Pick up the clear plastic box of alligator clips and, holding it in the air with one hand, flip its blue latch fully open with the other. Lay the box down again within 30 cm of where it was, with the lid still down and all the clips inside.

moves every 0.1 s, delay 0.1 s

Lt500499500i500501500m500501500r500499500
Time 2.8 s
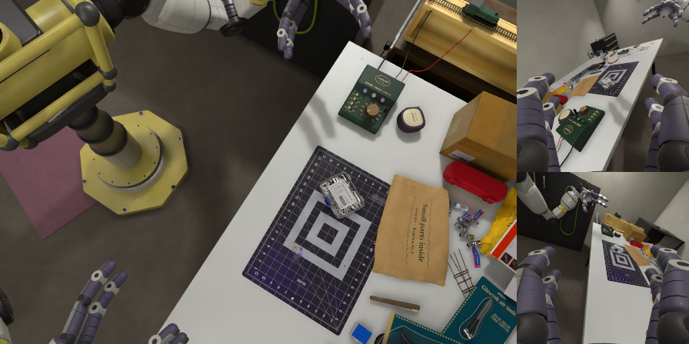C575 R436704229565523572574460446202t529383735i529616735m471616735r471384735e307762217 L548710408510512401408538495202t529617735i529383734m471383734r471617734e473798497

L500501497501499501500t500488500i500512500m500512500r500488500
L501502491502498502500t500488500i500512500m500512500r500488500
L502503484503497503500t500490500i500511500m500511500r500489500
L503505477504496504500t500494500i500511500m500511500r500489500
L503506471506495506500t500495500i500511500m500511500r500489500
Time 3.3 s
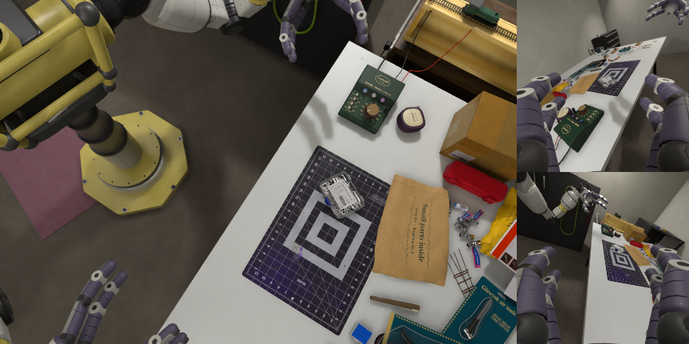C575 R436704229565523572574460446202t529383735i529616735m471616735r471384735e307762217 L549711404513515402407535493180t529603735i529398735m471398735r471602735e474797498

L504507465507494507500t500495500i500511500m500511500r500489500
L504507462507493507500t500493500i500511500m500511500r500489500
L505508461508492508500t500492500i500511500m500511500r500489500
L505508460508492508500t500492500i500511500m500511500r500489500
L505508460508492508500t500491500i500511500m500511500r500489500
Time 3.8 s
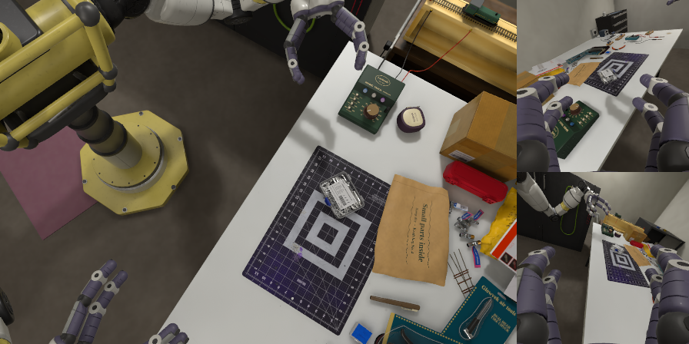C575 R436704229565523573575460446202t529383735i529616735m471616735r471384735e307762217 L553717383521532408403521485147t529590735i529418735m471418735r471582735e482785504

L504508460508492508500t500491500i500512500m500512500r500488500
L505508460507492507500t500491500i500505500m500505500r500495500
L505507460507492507500t500491500i500505500m500505500r500495500
L505508462507493507500t500490500e530457500
L504506464507493507500t500501500i500501500m500501500r500499500e530454498
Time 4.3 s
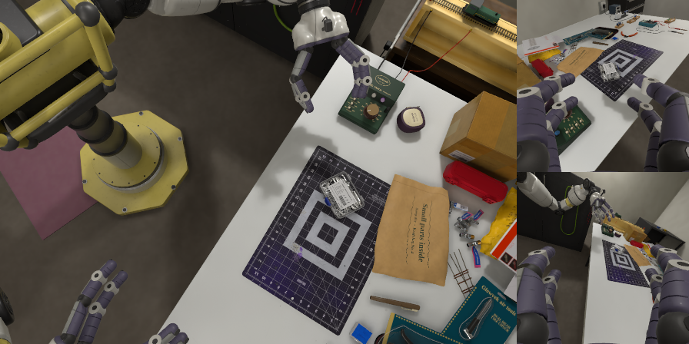C575 R436704229565524573575460447202t529383735i529616735m471616735r471384735e307762217 L555721364527548416404510475123t529577735i529428735m471428735r471572735e494769507

L504507467507494507500t500496499i500512499m500512499r500488499e528452496
L504506472506494507500t500496500i500501500m500501500r500499500
L503504479504495505500
L502503484503497504500t500498500e513468498
L502503485503497503500e512472497
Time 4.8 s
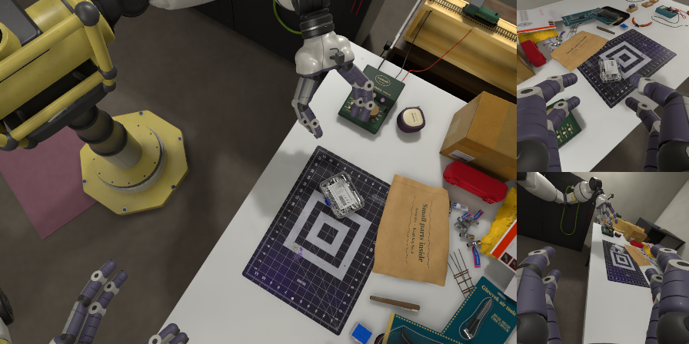C575 R436704229565524573575460447202t529383735i529616735m471616735r471384735e307762217 L557725350529561426406502465114t529571735i529431735m471431735r471569735e508744505

L503503484503497503500e513487484
L503506479503498503500e514511466
L505508473503499502500e515522453
L504510468503498502500e515520450
L505513463505497502500e515513448
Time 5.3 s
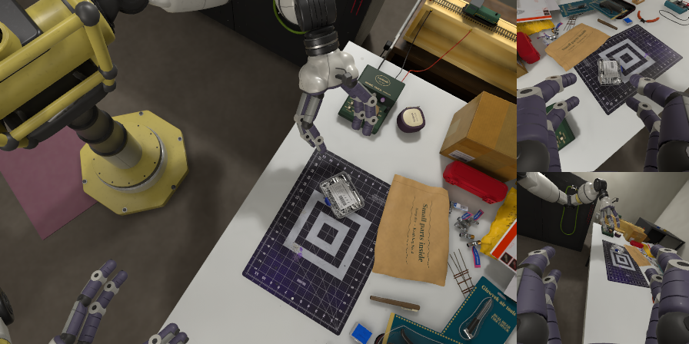C575 R436704229565524573575460447202t529383735i529616735m471616735r471384735e307762217 L559729339528567431408500461114t529570734i529430735m471430735r471570735e516741492

L505514460506497502500e515508443
L505515459507496502500e513505442
L505516462507496502500e510504446
L504514467506496502500
L503511474504497501500
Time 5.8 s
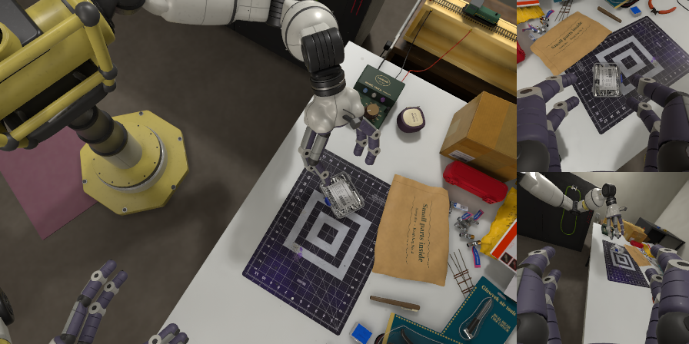C575 R436704229565524573575460447202t529383735i529616735m471616735r471384735e307762217 L562737319528576441410499456114t529570734i529430735m471430735r471570735e523745463

L502507480503498501500
L502505487
hold
hold
hold
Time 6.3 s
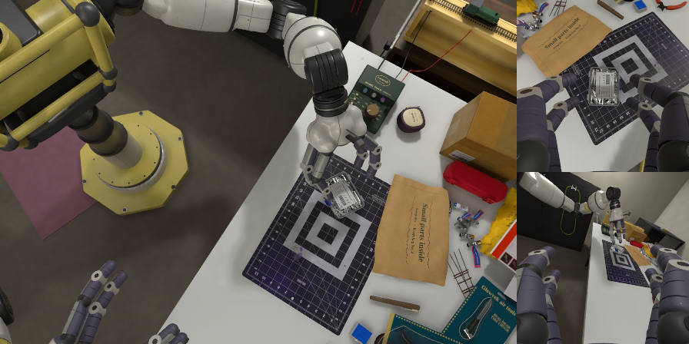C575 R436704229565523573574460446202t529383735i529616735m471616735r471384735e307762217 L563740312528579445411500454114t529570734i529430735m471430735r471570735e525745450

L500500500500500500500
hold
hold
L501508494502500501500
L502517489505500502500
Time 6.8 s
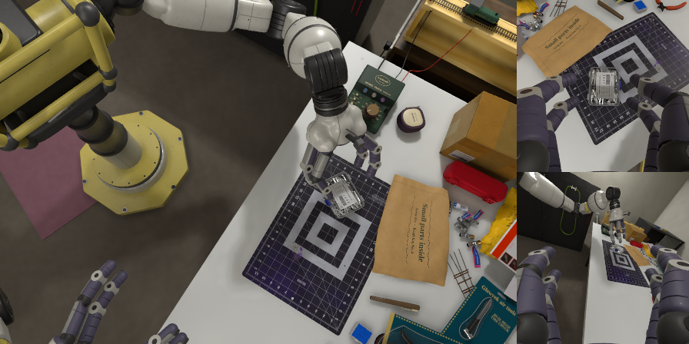C575 R436704229565523572574460446202t529383735i529616735m471616735r471384735e307762217 L563740312528579445411500454114t529570734i529430735m471430735r471570735e525745451

L503526483508501504500
L505527484508501504500
L504525487508500503500
L503522492507499502500
L501512496504499501500
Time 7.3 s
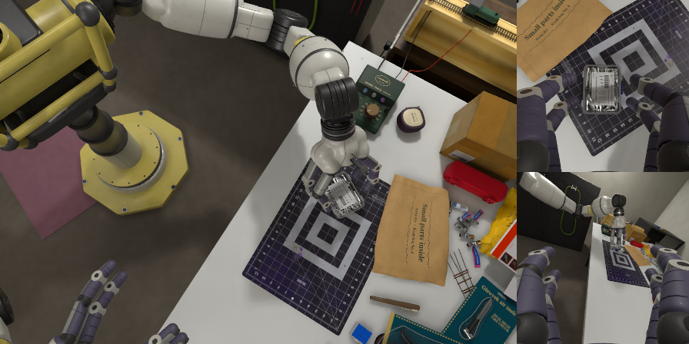C575 R436704229565524573574460446202t529383735i529616735m471616735r471384735e307762217 L565754305522587456411500455114t529570734i529430735m471430735r471570735e525745439

hold
hold
hold
L501501500
L500502500
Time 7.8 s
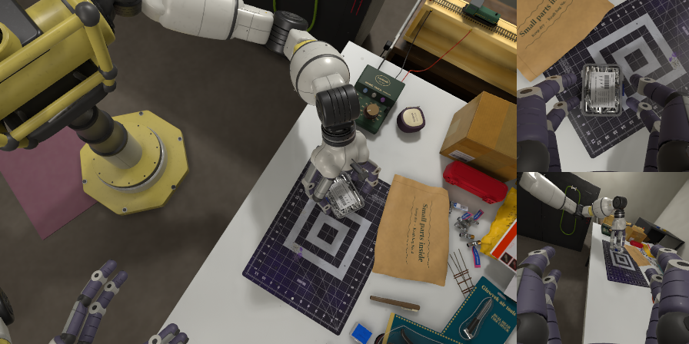C575 R436704229565523572574460446202t529383735i529616735m471616735r471384735e307762217 L565756305522588458411500454114t529570734i529430735m471430735r471570735e525744437

L500504500e498505499
L500505499
L500505499
L500505500
L500500500
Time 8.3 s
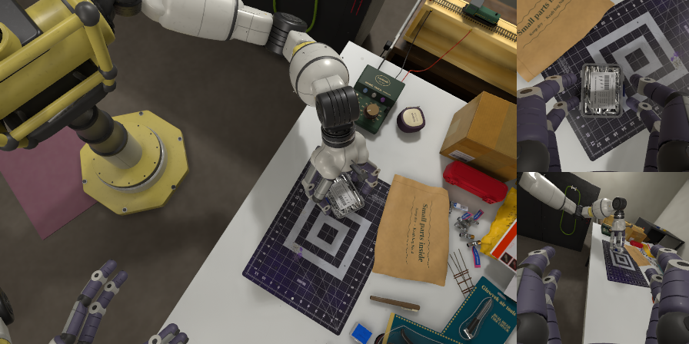C575 R436704229565523572574460446202t529383735i529616735m471616735r471384735e307762217 L565757304521588458411500454114t529570734i529430735m471430735r471569735e524746437

hold
L500500500
hold
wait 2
Lt500495500i500505500m500505500r500495500
hold
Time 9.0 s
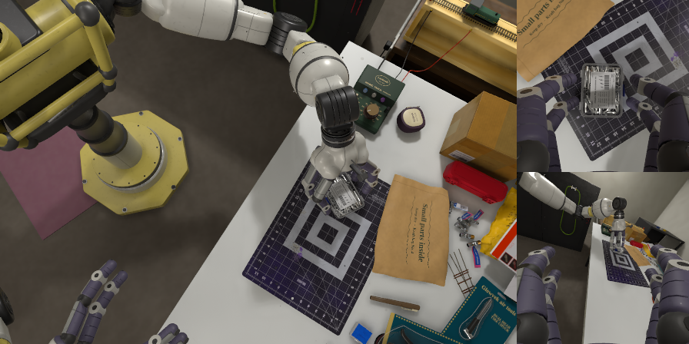C575 R436704229565523572574460446202t529383735i529616735m471616735r471384735e307762217 L565757305521588458411500454114t529570734i529431735m471430735r471570735e524746437

Lt500495500i500505500m500505500r500495500
Lt500495500i500505500m500505500r500495500
Lt500495500i500505500m500505500r500495500
Lt500495500i500505500m500505500r500495500
Lt500495500i500505500m500505500r500495500
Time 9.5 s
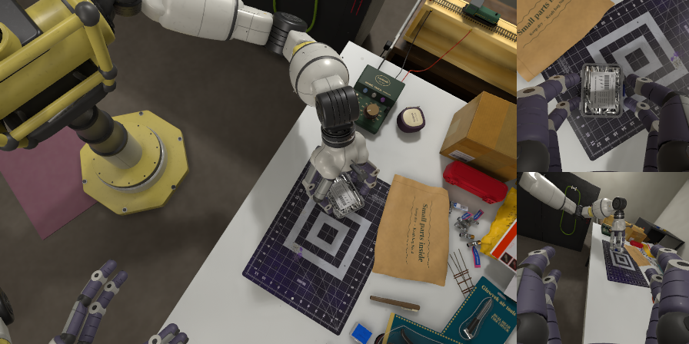C575 R436704229565523572574460446202t529383735i529616735m471616735r471384735e307762217 L565757305521588458411500454098t529562735i529438735m471438735r471563735e524746437

Lt500495500i500505500m500501500r500495500
Lt500495500i500505500m500499500r500495500
L500500500t500495500i500505500m500499500r500495500
Lt500495500i500505500r500495500
Lt500495500i500501500r500500499
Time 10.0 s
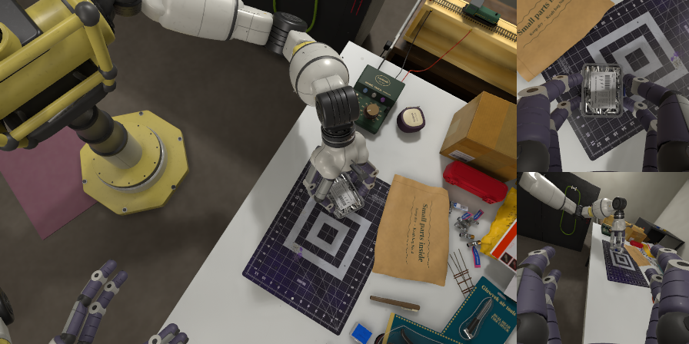C575 R436704229565523572574460446202t529383735i529616735m471616735r471384735e307762217 L565757305521588458411500454084t529554735i529445735m471439735r471558735e524746437

Lt500499500i500501500m500501500r500499500
Lt500495499i500509498m500509499r500491499
Lt500496499m500508499r500491499
Lt500495499m500508499r500491499
Lt500496499i500507499m500509499r500491499
Lt500495499i500508499m500510498r500489498
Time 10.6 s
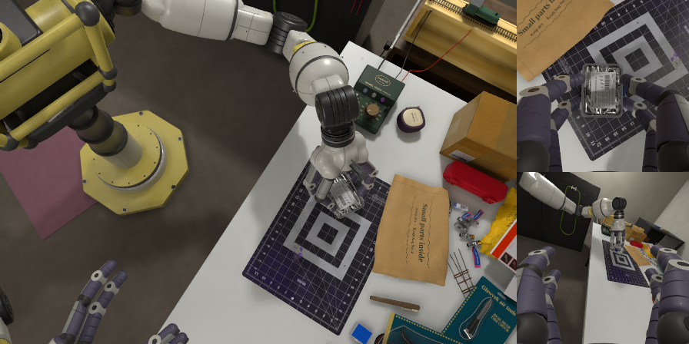C575 R436704229565523572574460446202t529383735i529616735m471616735r471384735e307762217 L565757305522588458411500454074t530549734i529449733m471441735r471556735e524746437

L500501500500501501500i500508499m500511498r500488498
Lt500496499i500508499m500512498r500487498
Lt500496499i500509499m500513498r500486498
Li500510499m500514498r500484498
R501500500 L500500500t500497500i500511499m500515498r500483498
R505503502501502501500 L500496500500500501500t500497500i500512498m500516498r500482497
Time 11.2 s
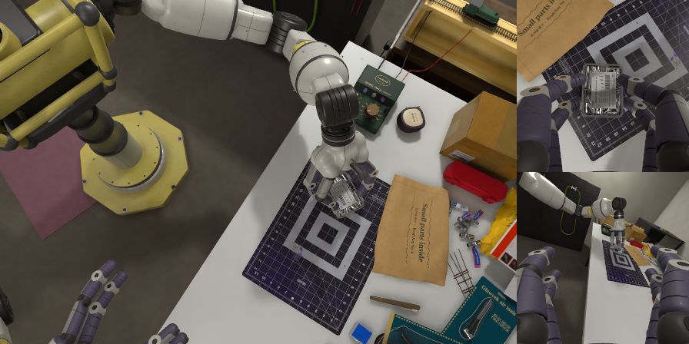C575 R436704229565523572574460446202t529383735i529616735m471616735r471384735e307762217 L565757305522588457411500455066t530543733i529451733m471442734r471557735e524746438

R509506503502504503500 L499490500500500500500t500496499i500513498m500516497r500480496
R515510505503506505500 L499480500499500500500t500495498i500514497m500517497r500479496
R519511506504508506500 L497471499498500499500t500494498i500515497m500518497r500478496
R525515509505510508500 L491467495498501499500t500493499i500516497m500519497r500477496
R528517510505511509500 L482467490498504499500t500492498i500517496m500521496r500476495
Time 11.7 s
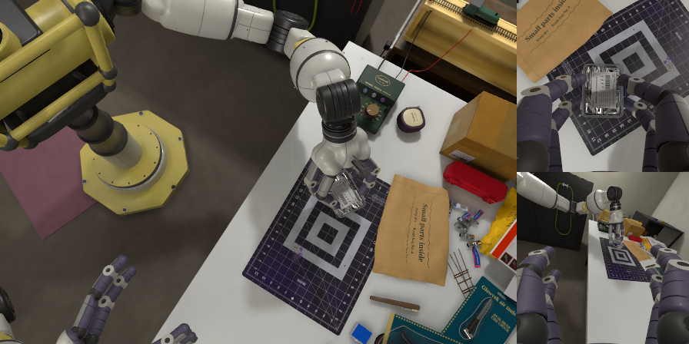C575 R442707231569525568572467439202t529383735i529616735m471616735r471384735e307764218 L565750305522587456411500455066t530544733i529452734m471443734r471557735e525743437

R529518510505512509500 L475471485499509500500i500518496m500522496r500475495e501491481
R529518509505513509500 L472475483500513500500t500491498i500520496m500523496r500473495e500492479
R529517509505513509500 L470478480500514500500t500490497i500521495m500524495e500491479
R530518510505512509500 L468478479500514500500t500489497i500522495m500525495r500471494e502484484
R528517510505512508500 L468480480500513500500t500488497i500523494m500526495r500470494e504478488
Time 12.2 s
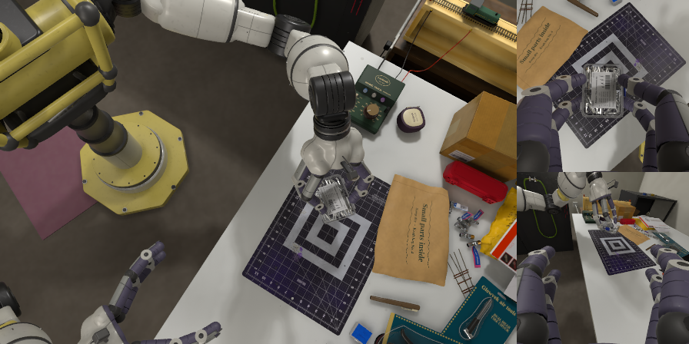C575 R459718236577533555561488421202t529383735i529616735m471616735r471384735e310766220 L550734296514586451404500472066t530543733i529452734m471443734r471556734e526736426

R529517509505512508500 L467478479499513501500i500524494m500527495r500469494
R529516509505513509500 L467478479499513501500t500487496i500525493m500528494r500468493
R529515509505513509500 L467479479499513501500t500486496i500526493m500529494r500467493e500481482
R526513509505513509500 L466479479499512501500e501477485
R524512508505512508500 L467478480499512500500e499480482
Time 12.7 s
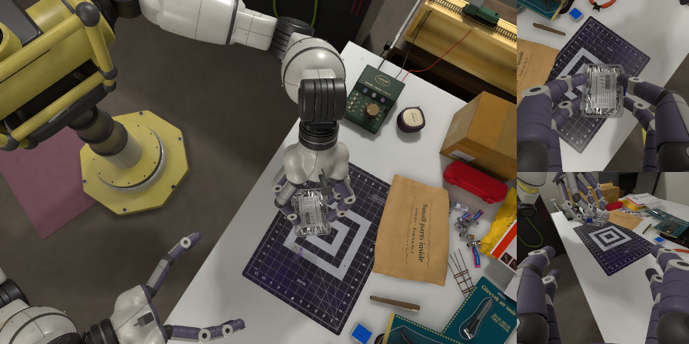C575 R475727240581542541543506410202t529383735i529617735m471616735r471384735e317765222 L533724284503586450400500495066t530543733i529452734m471443734r471556734e527725417

R528512508503509505500 L470481481499512500500
R535513508501505501500 L475484483499510501500
R538511510500502498500 L481487487499508501500
R536508508499501496500 L486491491499506501500
R528504506499501496500 L492495495
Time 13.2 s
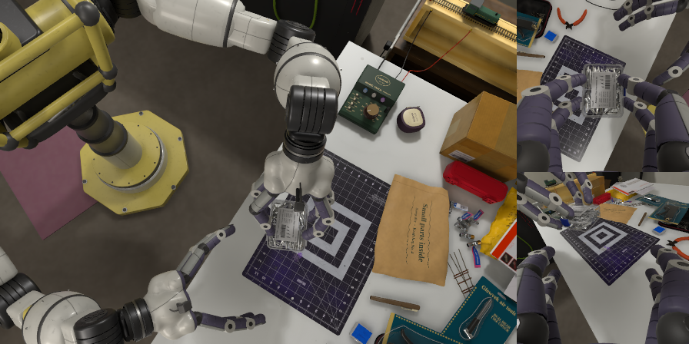C575 R490732244582545535533512406202t529383735i529617735m471616735r471384735e326764227 L520716276494586450401500512066t530543733i529452734m471443734r471556734e525720408

R521503504499501497500
R510501501
hold
R500499500500501499500
hold
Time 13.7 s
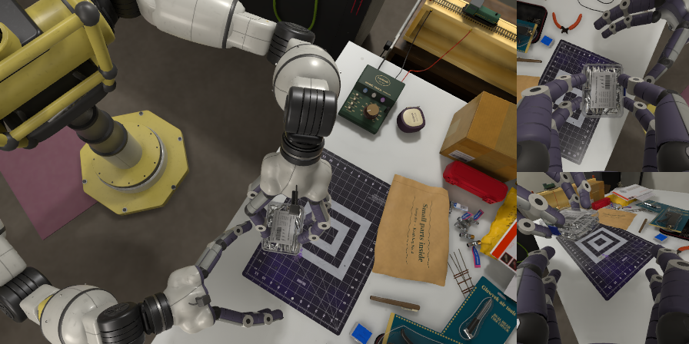C575 R499734246584542534533510406202t529383735i529617735m471616735r471383735e332764230 L517715275492586450401500515066t530543733i529452734m471443734r471556734e525719406

R501500500 L500499500
R505500500
R510500499
R513500500
R513500499
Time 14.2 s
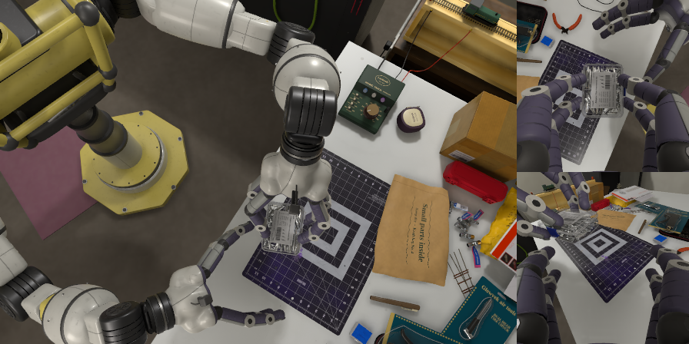C575 R501733246584542534533510406202t529383735i529617735m471616735r471383735e333764231 L517714275492586449401500515066t530543733i529452734m471443734r471556734e525719406

R511499499
R509499499
R507499499
R505499499
R503498499
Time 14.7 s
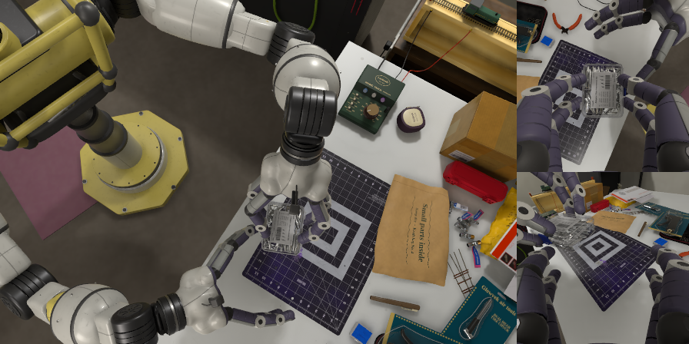C575 R507733246584542534533510406202t529383735i529617735m471616735r471383735e338761232 L517714275492586450401500515066t530543733i529452734m471443734r471556734e525719406

R502496500
R502494500500501499500
R502493500500501497500
R502493500499501493500
R502493499499501490500
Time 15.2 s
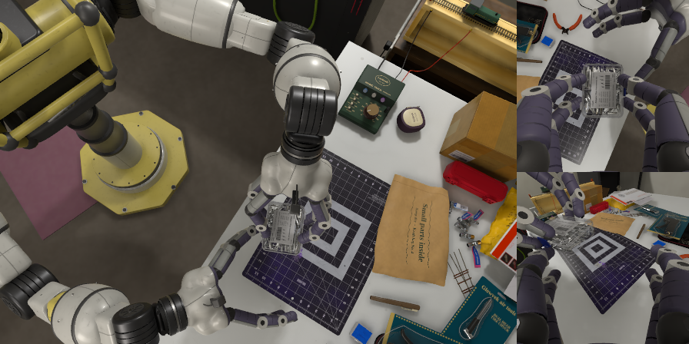C575 R508731246585540534533509406202t529382734i529617735m471616735r471383735e338761232 L518714275492586449401500515066t530543733i529452734m471443734r471556734e525719406

R502493500499500488500
R502493500500500486500t502501501
R502493500500501485500
R502493499501501485500t503501500
R501493500501500486500t503501500
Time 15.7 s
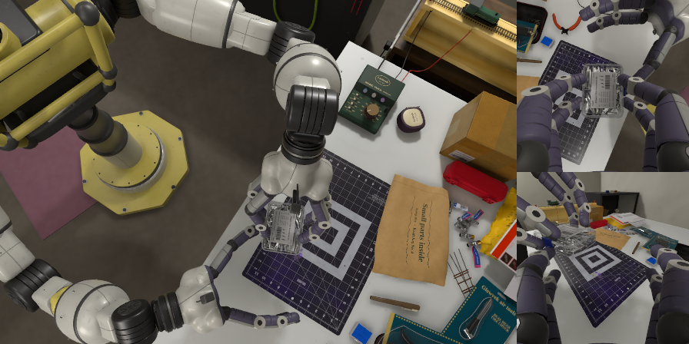C575 R509727245592523533534496406202t528383735i529617735m471616735r471383735e334771237 L518714275492586449401499515066t530543733i529452734m471443734r471556734e525719406

R501493501501500486500
R501493500502501485500t503501500
R501493500502501485500
R500495500502500487500t504501500
R499495500503500490500t504501500
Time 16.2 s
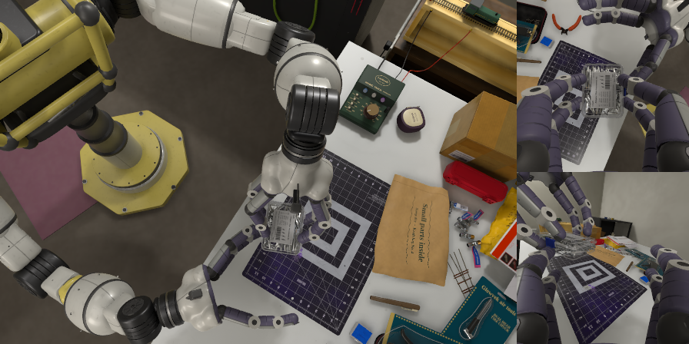C575 R510723245595500532532483407202t528383734i529617735m471616735r471383735e332783245 L517713275491586449401498515066t530543733i529452734m471443734r471556734e525719406

R498496501504500493500
R498496500504500495500
R497496501t504501500
R497496501
hold
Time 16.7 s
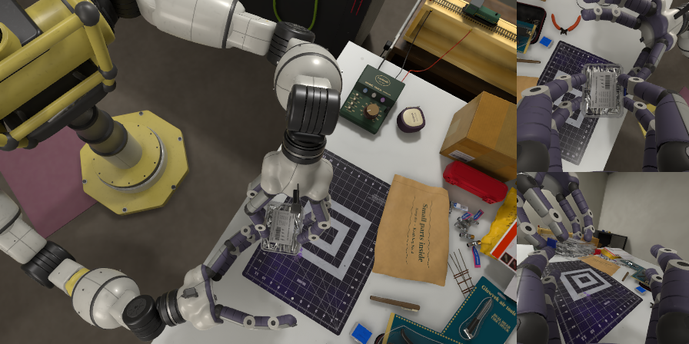C575 R509722245594488532529477407202t529383734i529617735m471616735r471384735e332789251 L517713275490586449401498515066t530543733i529452734m471443734r471556734e525719406

hold
Rt499501501 L500500500500500498500
R500502500501500500500t497500501
hold
hold
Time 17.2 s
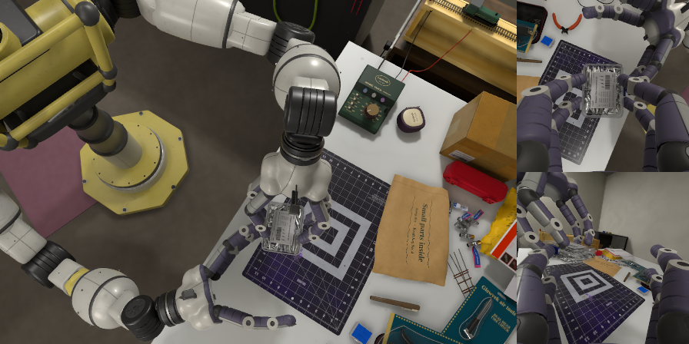C575 R509720245594487532530481406202t531384735i529617735m471616735r471383735e332789251 L518714275492586450401500515066t530543733i529452734m471443734r471556734e525719406

Rt498500500
hold
R500502501500500503500
R498505501501500507500t499500499
R496508501501500512500 Li500527492
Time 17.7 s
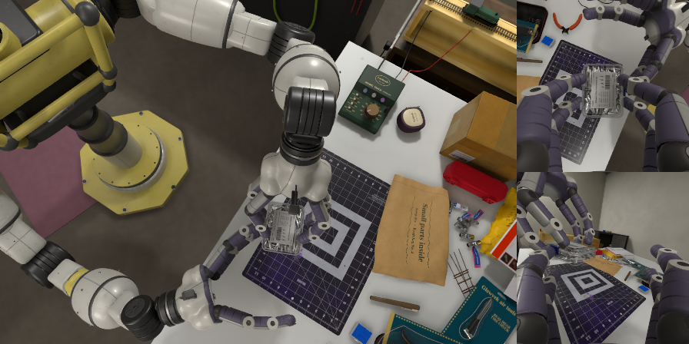C575 R509721246594489532530483406202t529383735i529617735m471616735r471384735e332789251 L518715275493586450401500515066t530543733i529452734m471443734r471556734e525719406

R495511501501500516500
R495511500502500518500e495475472 L500500500
R496512501502499519500t501500501e499471473
R498512499502499519500
R499510499502499519500
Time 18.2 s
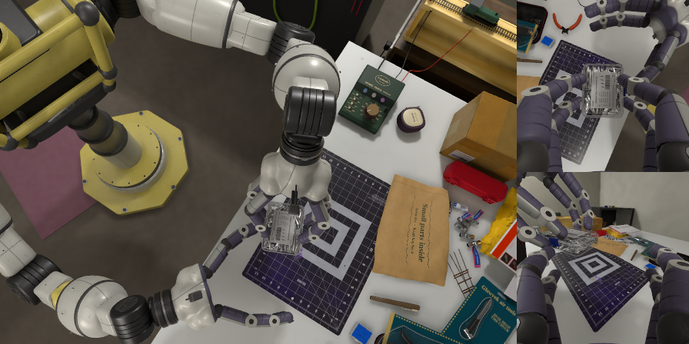C575 R506728246593515532533496406202t529383735i529617735m471616735r471383735e329779240 L517714275493586450401500515066t530543733i529452734m471443734r471556734e525719406

R500509500502499519500
R501505500502500518500
R503503500501500515500
R504500499500500509500
R504499499
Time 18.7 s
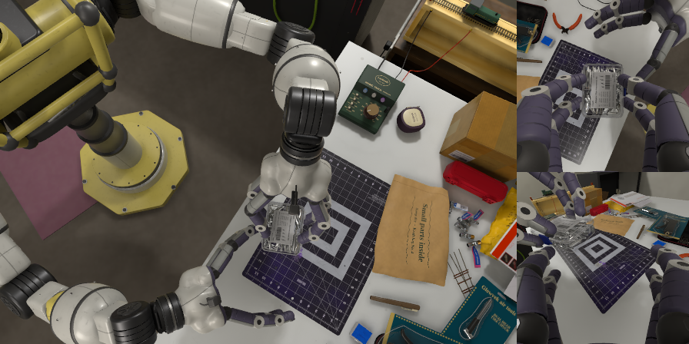C575 R507733246585540534533510406202t529383735i529617735m471616735r471383735e337762232 L518714275493586450401500515066t530543733i529452734m471443734r471556734e525719406

R503497499499500501500
R503495500
R502494500t500501500
R502493500500500499500
R501492500500501497500t501501500
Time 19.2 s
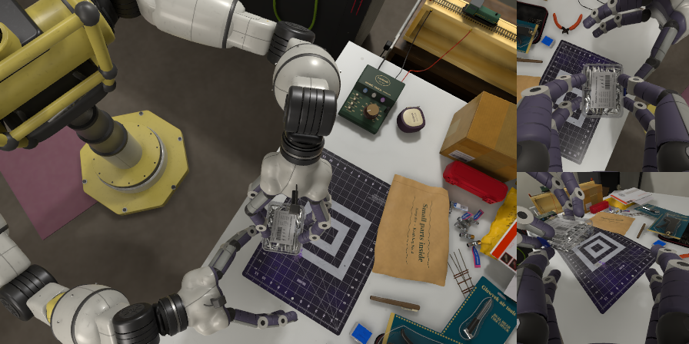C575 R508731246584541534533509406202t529382734i529617735m471616735r471383735e338760232 L518714275493586449401500515066t530543733i529452734m471443734r471556734e525719406

R501492500500501494500
R502492500500501491500t502501500
R503493499500501489500
R503493500501501487500t503501500
R502492500501501486500
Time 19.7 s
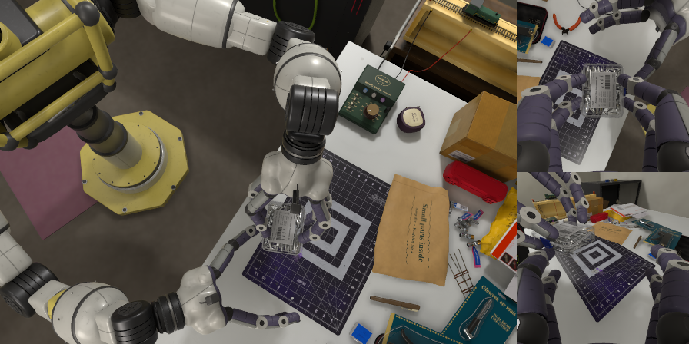C575 R509727245590529533535499406202t528383734i529617735m471616735r471384735e335767234 L518714275492586449401499515066t530543733i529452734m471443734r471556734e525719406

R502493500502501485500t504501500
R501493500502501485500
R501493500502501485500t504501501
R501493501502500486500t504501501
R501494501503500486500t505501501
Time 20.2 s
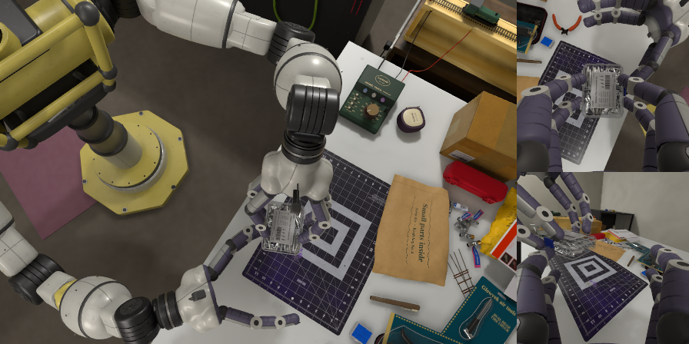C575 R510724245594508532533486407202t528383734i529617735m471616735r471383735e332777240 L517713275491586449401499515066t530543733i529452734m471443734r471556734e525719406

R501494500503500487500
R500495500504500489500
R500495500504500492500
hold
Rt504501500
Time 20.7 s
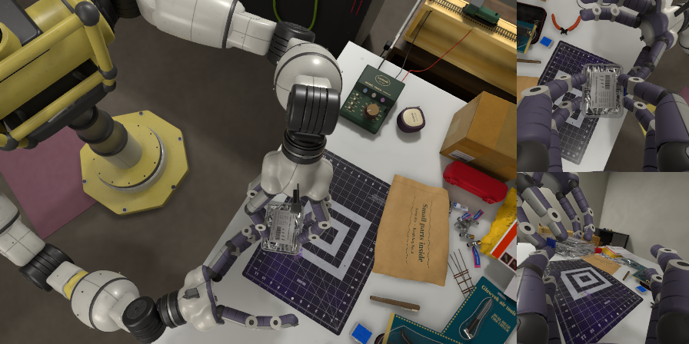C575 R510722245594490533530477407202t529383735i529617735m471616735r471383735e333787249 L517713275491586449401498515066t530543733i529452734m471443734r471556734e525719406

hold
Rt504502500
R500497501505500500500
R500495501505500498500
R500493500505500496500
R500492500504499494500
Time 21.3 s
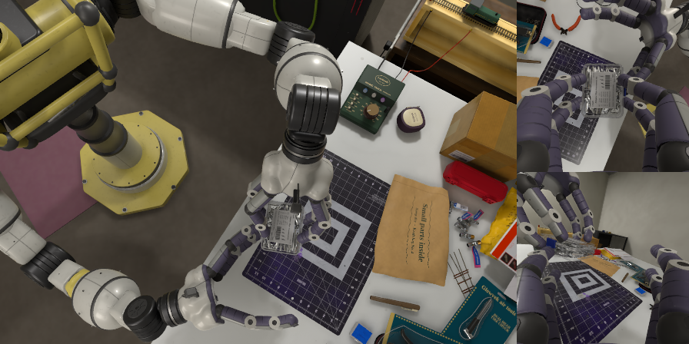C575 R510721245594487532529476407202t529382734i529617735m471616735r471383735e333788250 L517713275490586449401498515066t530543733i529452734m471443734r471556734e525719406

R501494500504499492500t504505502
R502497500503501489500t502506503 Li500529491r500469494
R502498500502502489500t501507503
Rt500508503
R503500500t500508503
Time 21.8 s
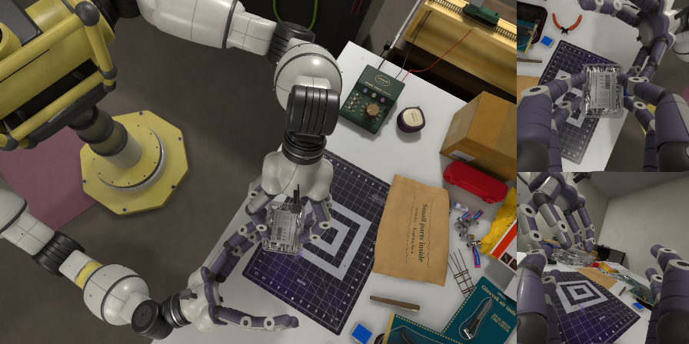C575 R509717245589471535527470408202t532380733i529617735m471616735r471384735e337792259 L518714275491586449401499515066t530543733i529452734m471443734r471556734e525719406

Rt500508503
Rt500509503
R500503500t500510503
R495506501t500510503
R493511501503502502500t500509503
R492515501503501505500
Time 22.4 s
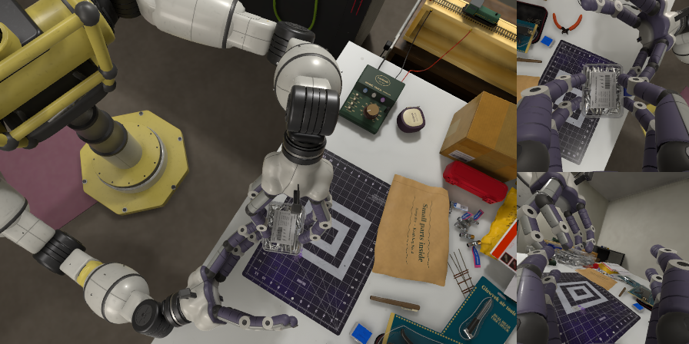C575 R508717246589471535526471408202t530384734i529617735m471616735r471383735e337793261 L518714275491586449401499514066t530543733i529452734m471443734r471556734e525719406

R488515501503501508500
R481512501503500511500t500499500e469501474
R473508499502500513500t500494498 L502501502
R465506494502499516500t499494498 L507505503500499500500
R464504492502498518500t499496499 L512510506
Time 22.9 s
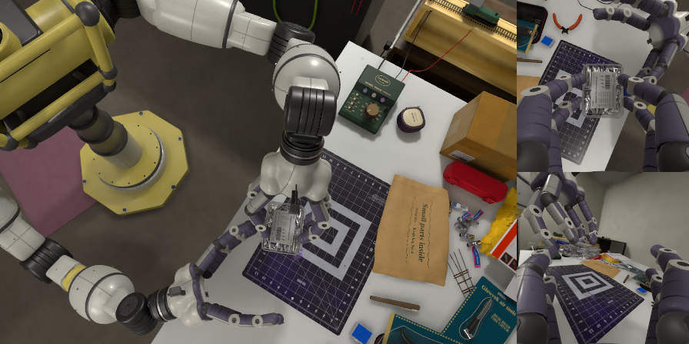C575 R498723246594485531528481406202t530386736i529617735m471616735r471383735e320794248 L518715275493586449401500515066t530543733i529452734m471443734r471556735e525720407

R467500489502498519500 L516515508500498500500
R470498486502498520500t500499500 L521519511500497500500
R470497483502498520500 L525522513500497500500
R468497482501498520500 L528523513500497500500
R468497482501498521500 L529525514500496500500
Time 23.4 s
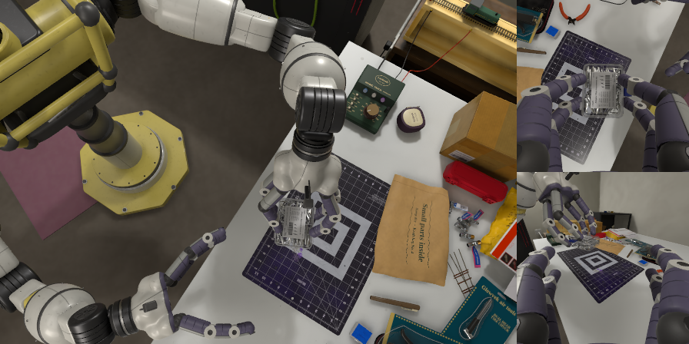C575 R483724240594511531532495405202t529383735i529617735m471616735r471383735e310783232 L527723280494586449401500511066t530543733i529452734m471443734r471556735e527724415

R469496482502498520500 L528525514500496500500
R471496483502499519500 L528525515500496500500
R475498485501499517500 L527526514500496500500e500514518
R481498488501499514500 L527527513500496499500
R488499493500498509500 L524529512500496499500
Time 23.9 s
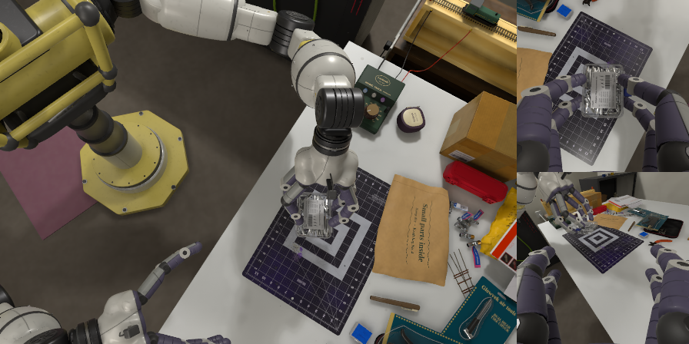C575 R467723231586539533532509406202t529383735i529617735m471616735r471383735e304765218 L542736287497586449400499504066t530543733i529452734m471443734r471556735e527731426

R495502496 L520529510
R499501499500499502500 L514530507
R500501500500500501500 L507527504
L501521502
L499515500
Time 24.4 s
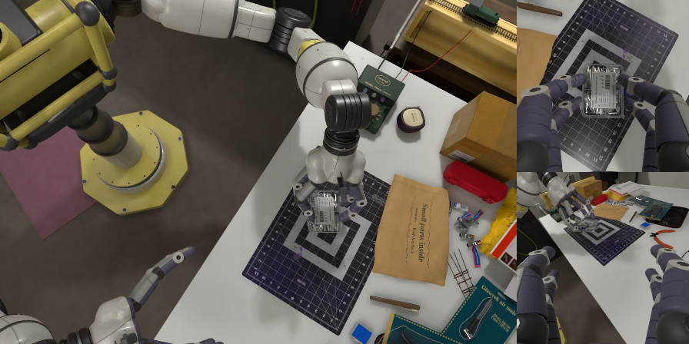C575 R464723230582545534532512406202t529383735i529617735m471616735r471383735e305760215 L551752291499586449400500501066t530543733i529452734m471443734r471556735e527738434

L500509499
L500506500501500500500
hold
L500501500
hold
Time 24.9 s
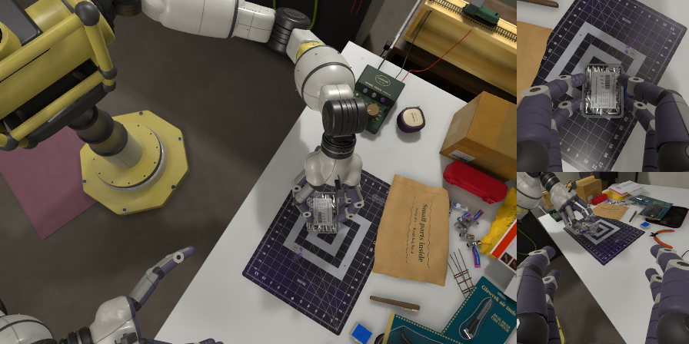C575 R464723230582545534532512406202t529383735i529617735m471616735r471383735e305760215 L551757291499586449400500501066t530543733i529452734m471443734r471556735e526740435

hold
Lt500489497i500521494m500522497r500476496
Lt500496499i500507498m500507499r500492499
Lt500501500i500499500m500499500r500501500
Lt500504500i500497500m500497500r500503500
Lt500506500i500494500m500495500r500504500
Lt500522501i500482501m500484500r500516500
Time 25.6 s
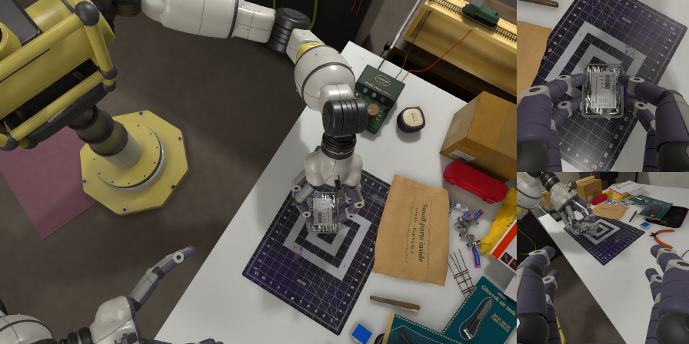C575 R464723230582545534532512406202t529383735i529617735m471616735r471383735e305760215 L551757291499586449400500501070t530546733i529450734m471440734r471559735e526739435

Lt500527501i500480501m500483500r500518500
Lt500518501m500485500r500515500
Lm500494500r500506500
Lm500499500r500500499
Lt500499500m500502500r500498500
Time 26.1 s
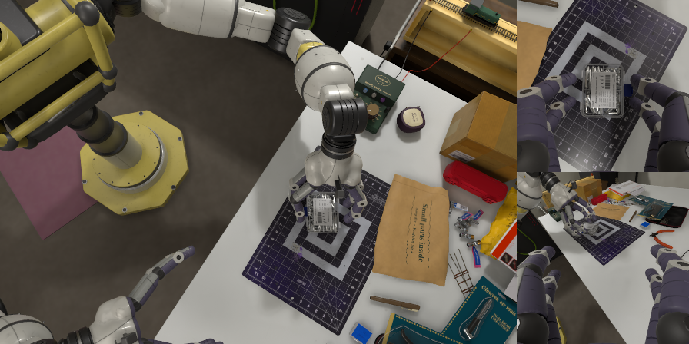C575 R464723230582545534532512406202t529383735i529617735m471616735r471383735e305760215 L551757291499586449400500501116t530571734i529430735m471423734r471576734e526740435

Lr500498500
Lr500495500
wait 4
L500499500
hold
L500499500m500502500
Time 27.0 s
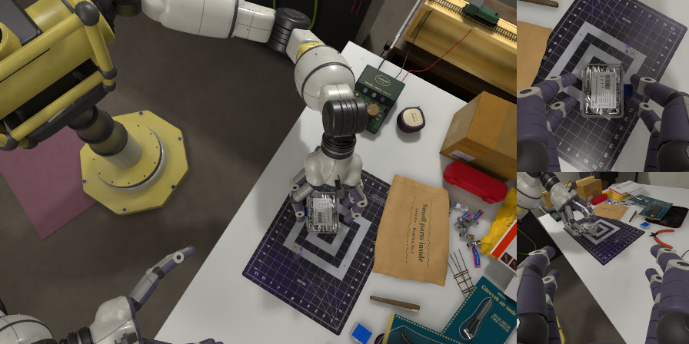C575 R464723230582545534532512406202t529383735i529617735m471616735r471383735e305760215 L551757291499586449400500501116t530571734i529430735m471424735r471572734e526739435

Lm500505500
Lm500505500
hold
L500498500
L500490501
L500480504499500500500
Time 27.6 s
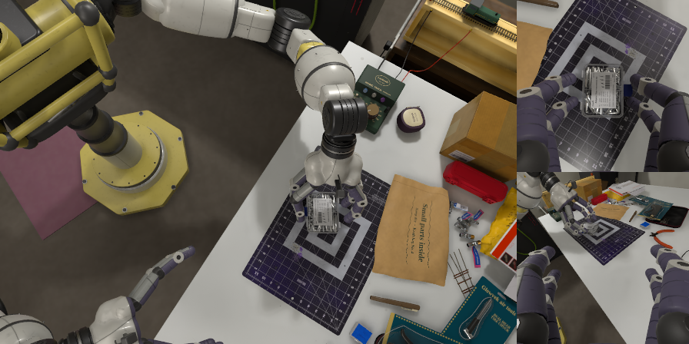C575 R464723230582545534532512406202t529383735i529617735m471616735r471383735e305760215 L551757291499586449400500501115t530571734i529430735m471429735r471572734e526739435

L500468509497500500500
L500461516494500500500
R500500500 L501460526490500501500e502498533
L501464535487500501500e499505549
L501468539486500501500e496507557
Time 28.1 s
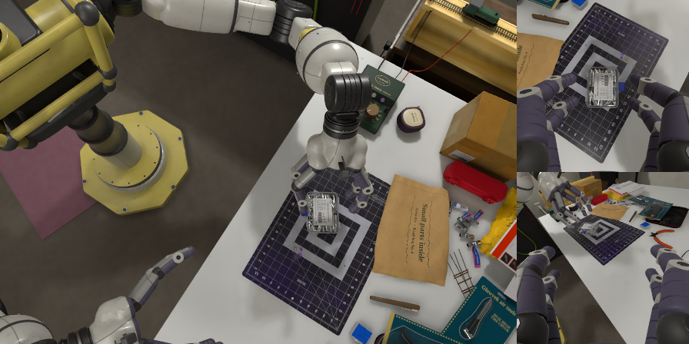C575 R464723230582545534532512406202t529383735i529617735m471616735r471383735e305760215 L551740298500582442400501501115t530571734i529430735m471429735r471571734e527736442

L501469538486501501500
L500475530489501501500
L501484521492501501500
L500492510
hold
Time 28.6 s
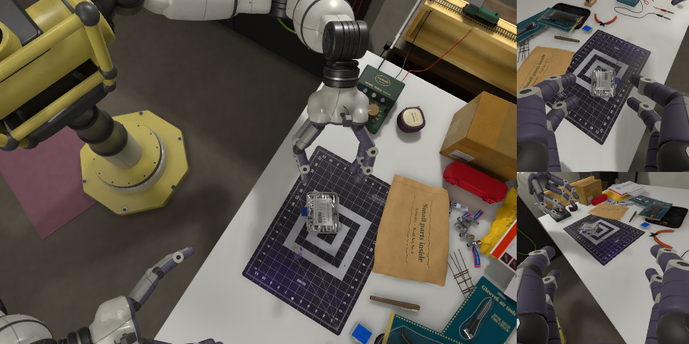C575 R464723230582545534532512406202t529383735i529617735m471616735r471383735e304760215 L551725313501568426400501500116t530571734i529430735m471429735r471571734e525737467

hold
L500501500500500501500
hold
hold
hold
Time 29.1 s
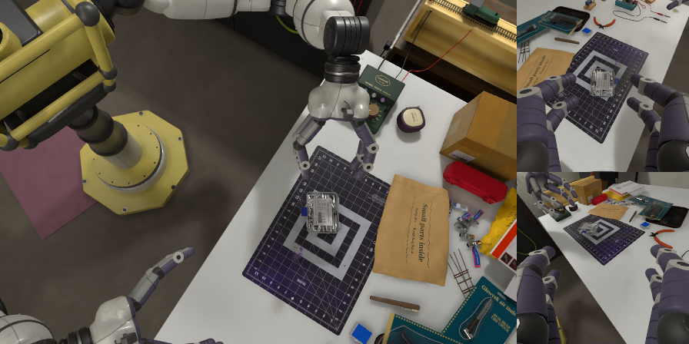C575 R464723230582545534532512406202t529383735i529617735m471616735r471383735e305760215 L551724315499567425400500501116t530571734i529430735m471429735r471571734e524737469

hold
hold
hold
hold
hold
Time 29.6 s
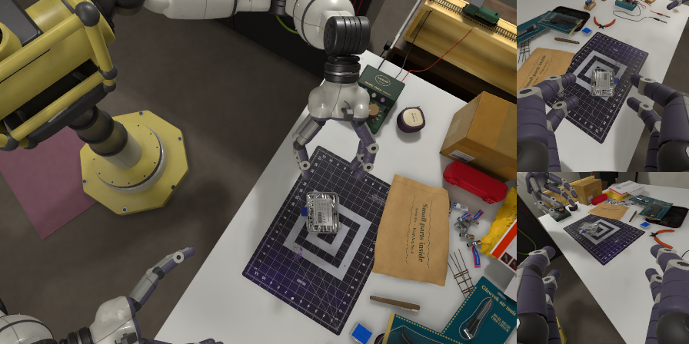C575 R464723230582545534532512406202t529383735i529617735m471616735r471383735e305760215 L551724315499567426400500501116t530571734i529430735m471429735r471571734e524737469

hold
hold
hold
hold
hold
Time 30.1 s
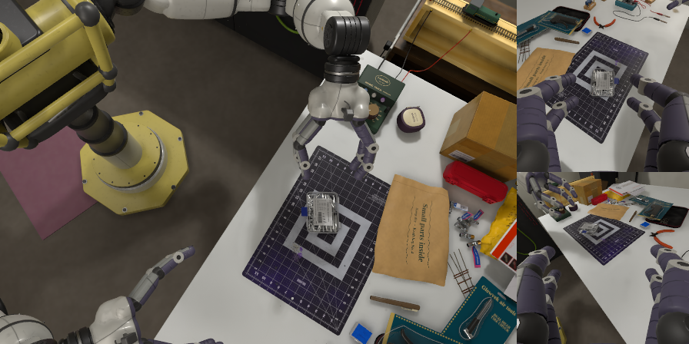C575 R464723230582545534532512406202t529383735i529617735m471616735r471383735e305760215 L551724315499567426400500501116t530571734i529430735m471429735r471571734e524737469

done
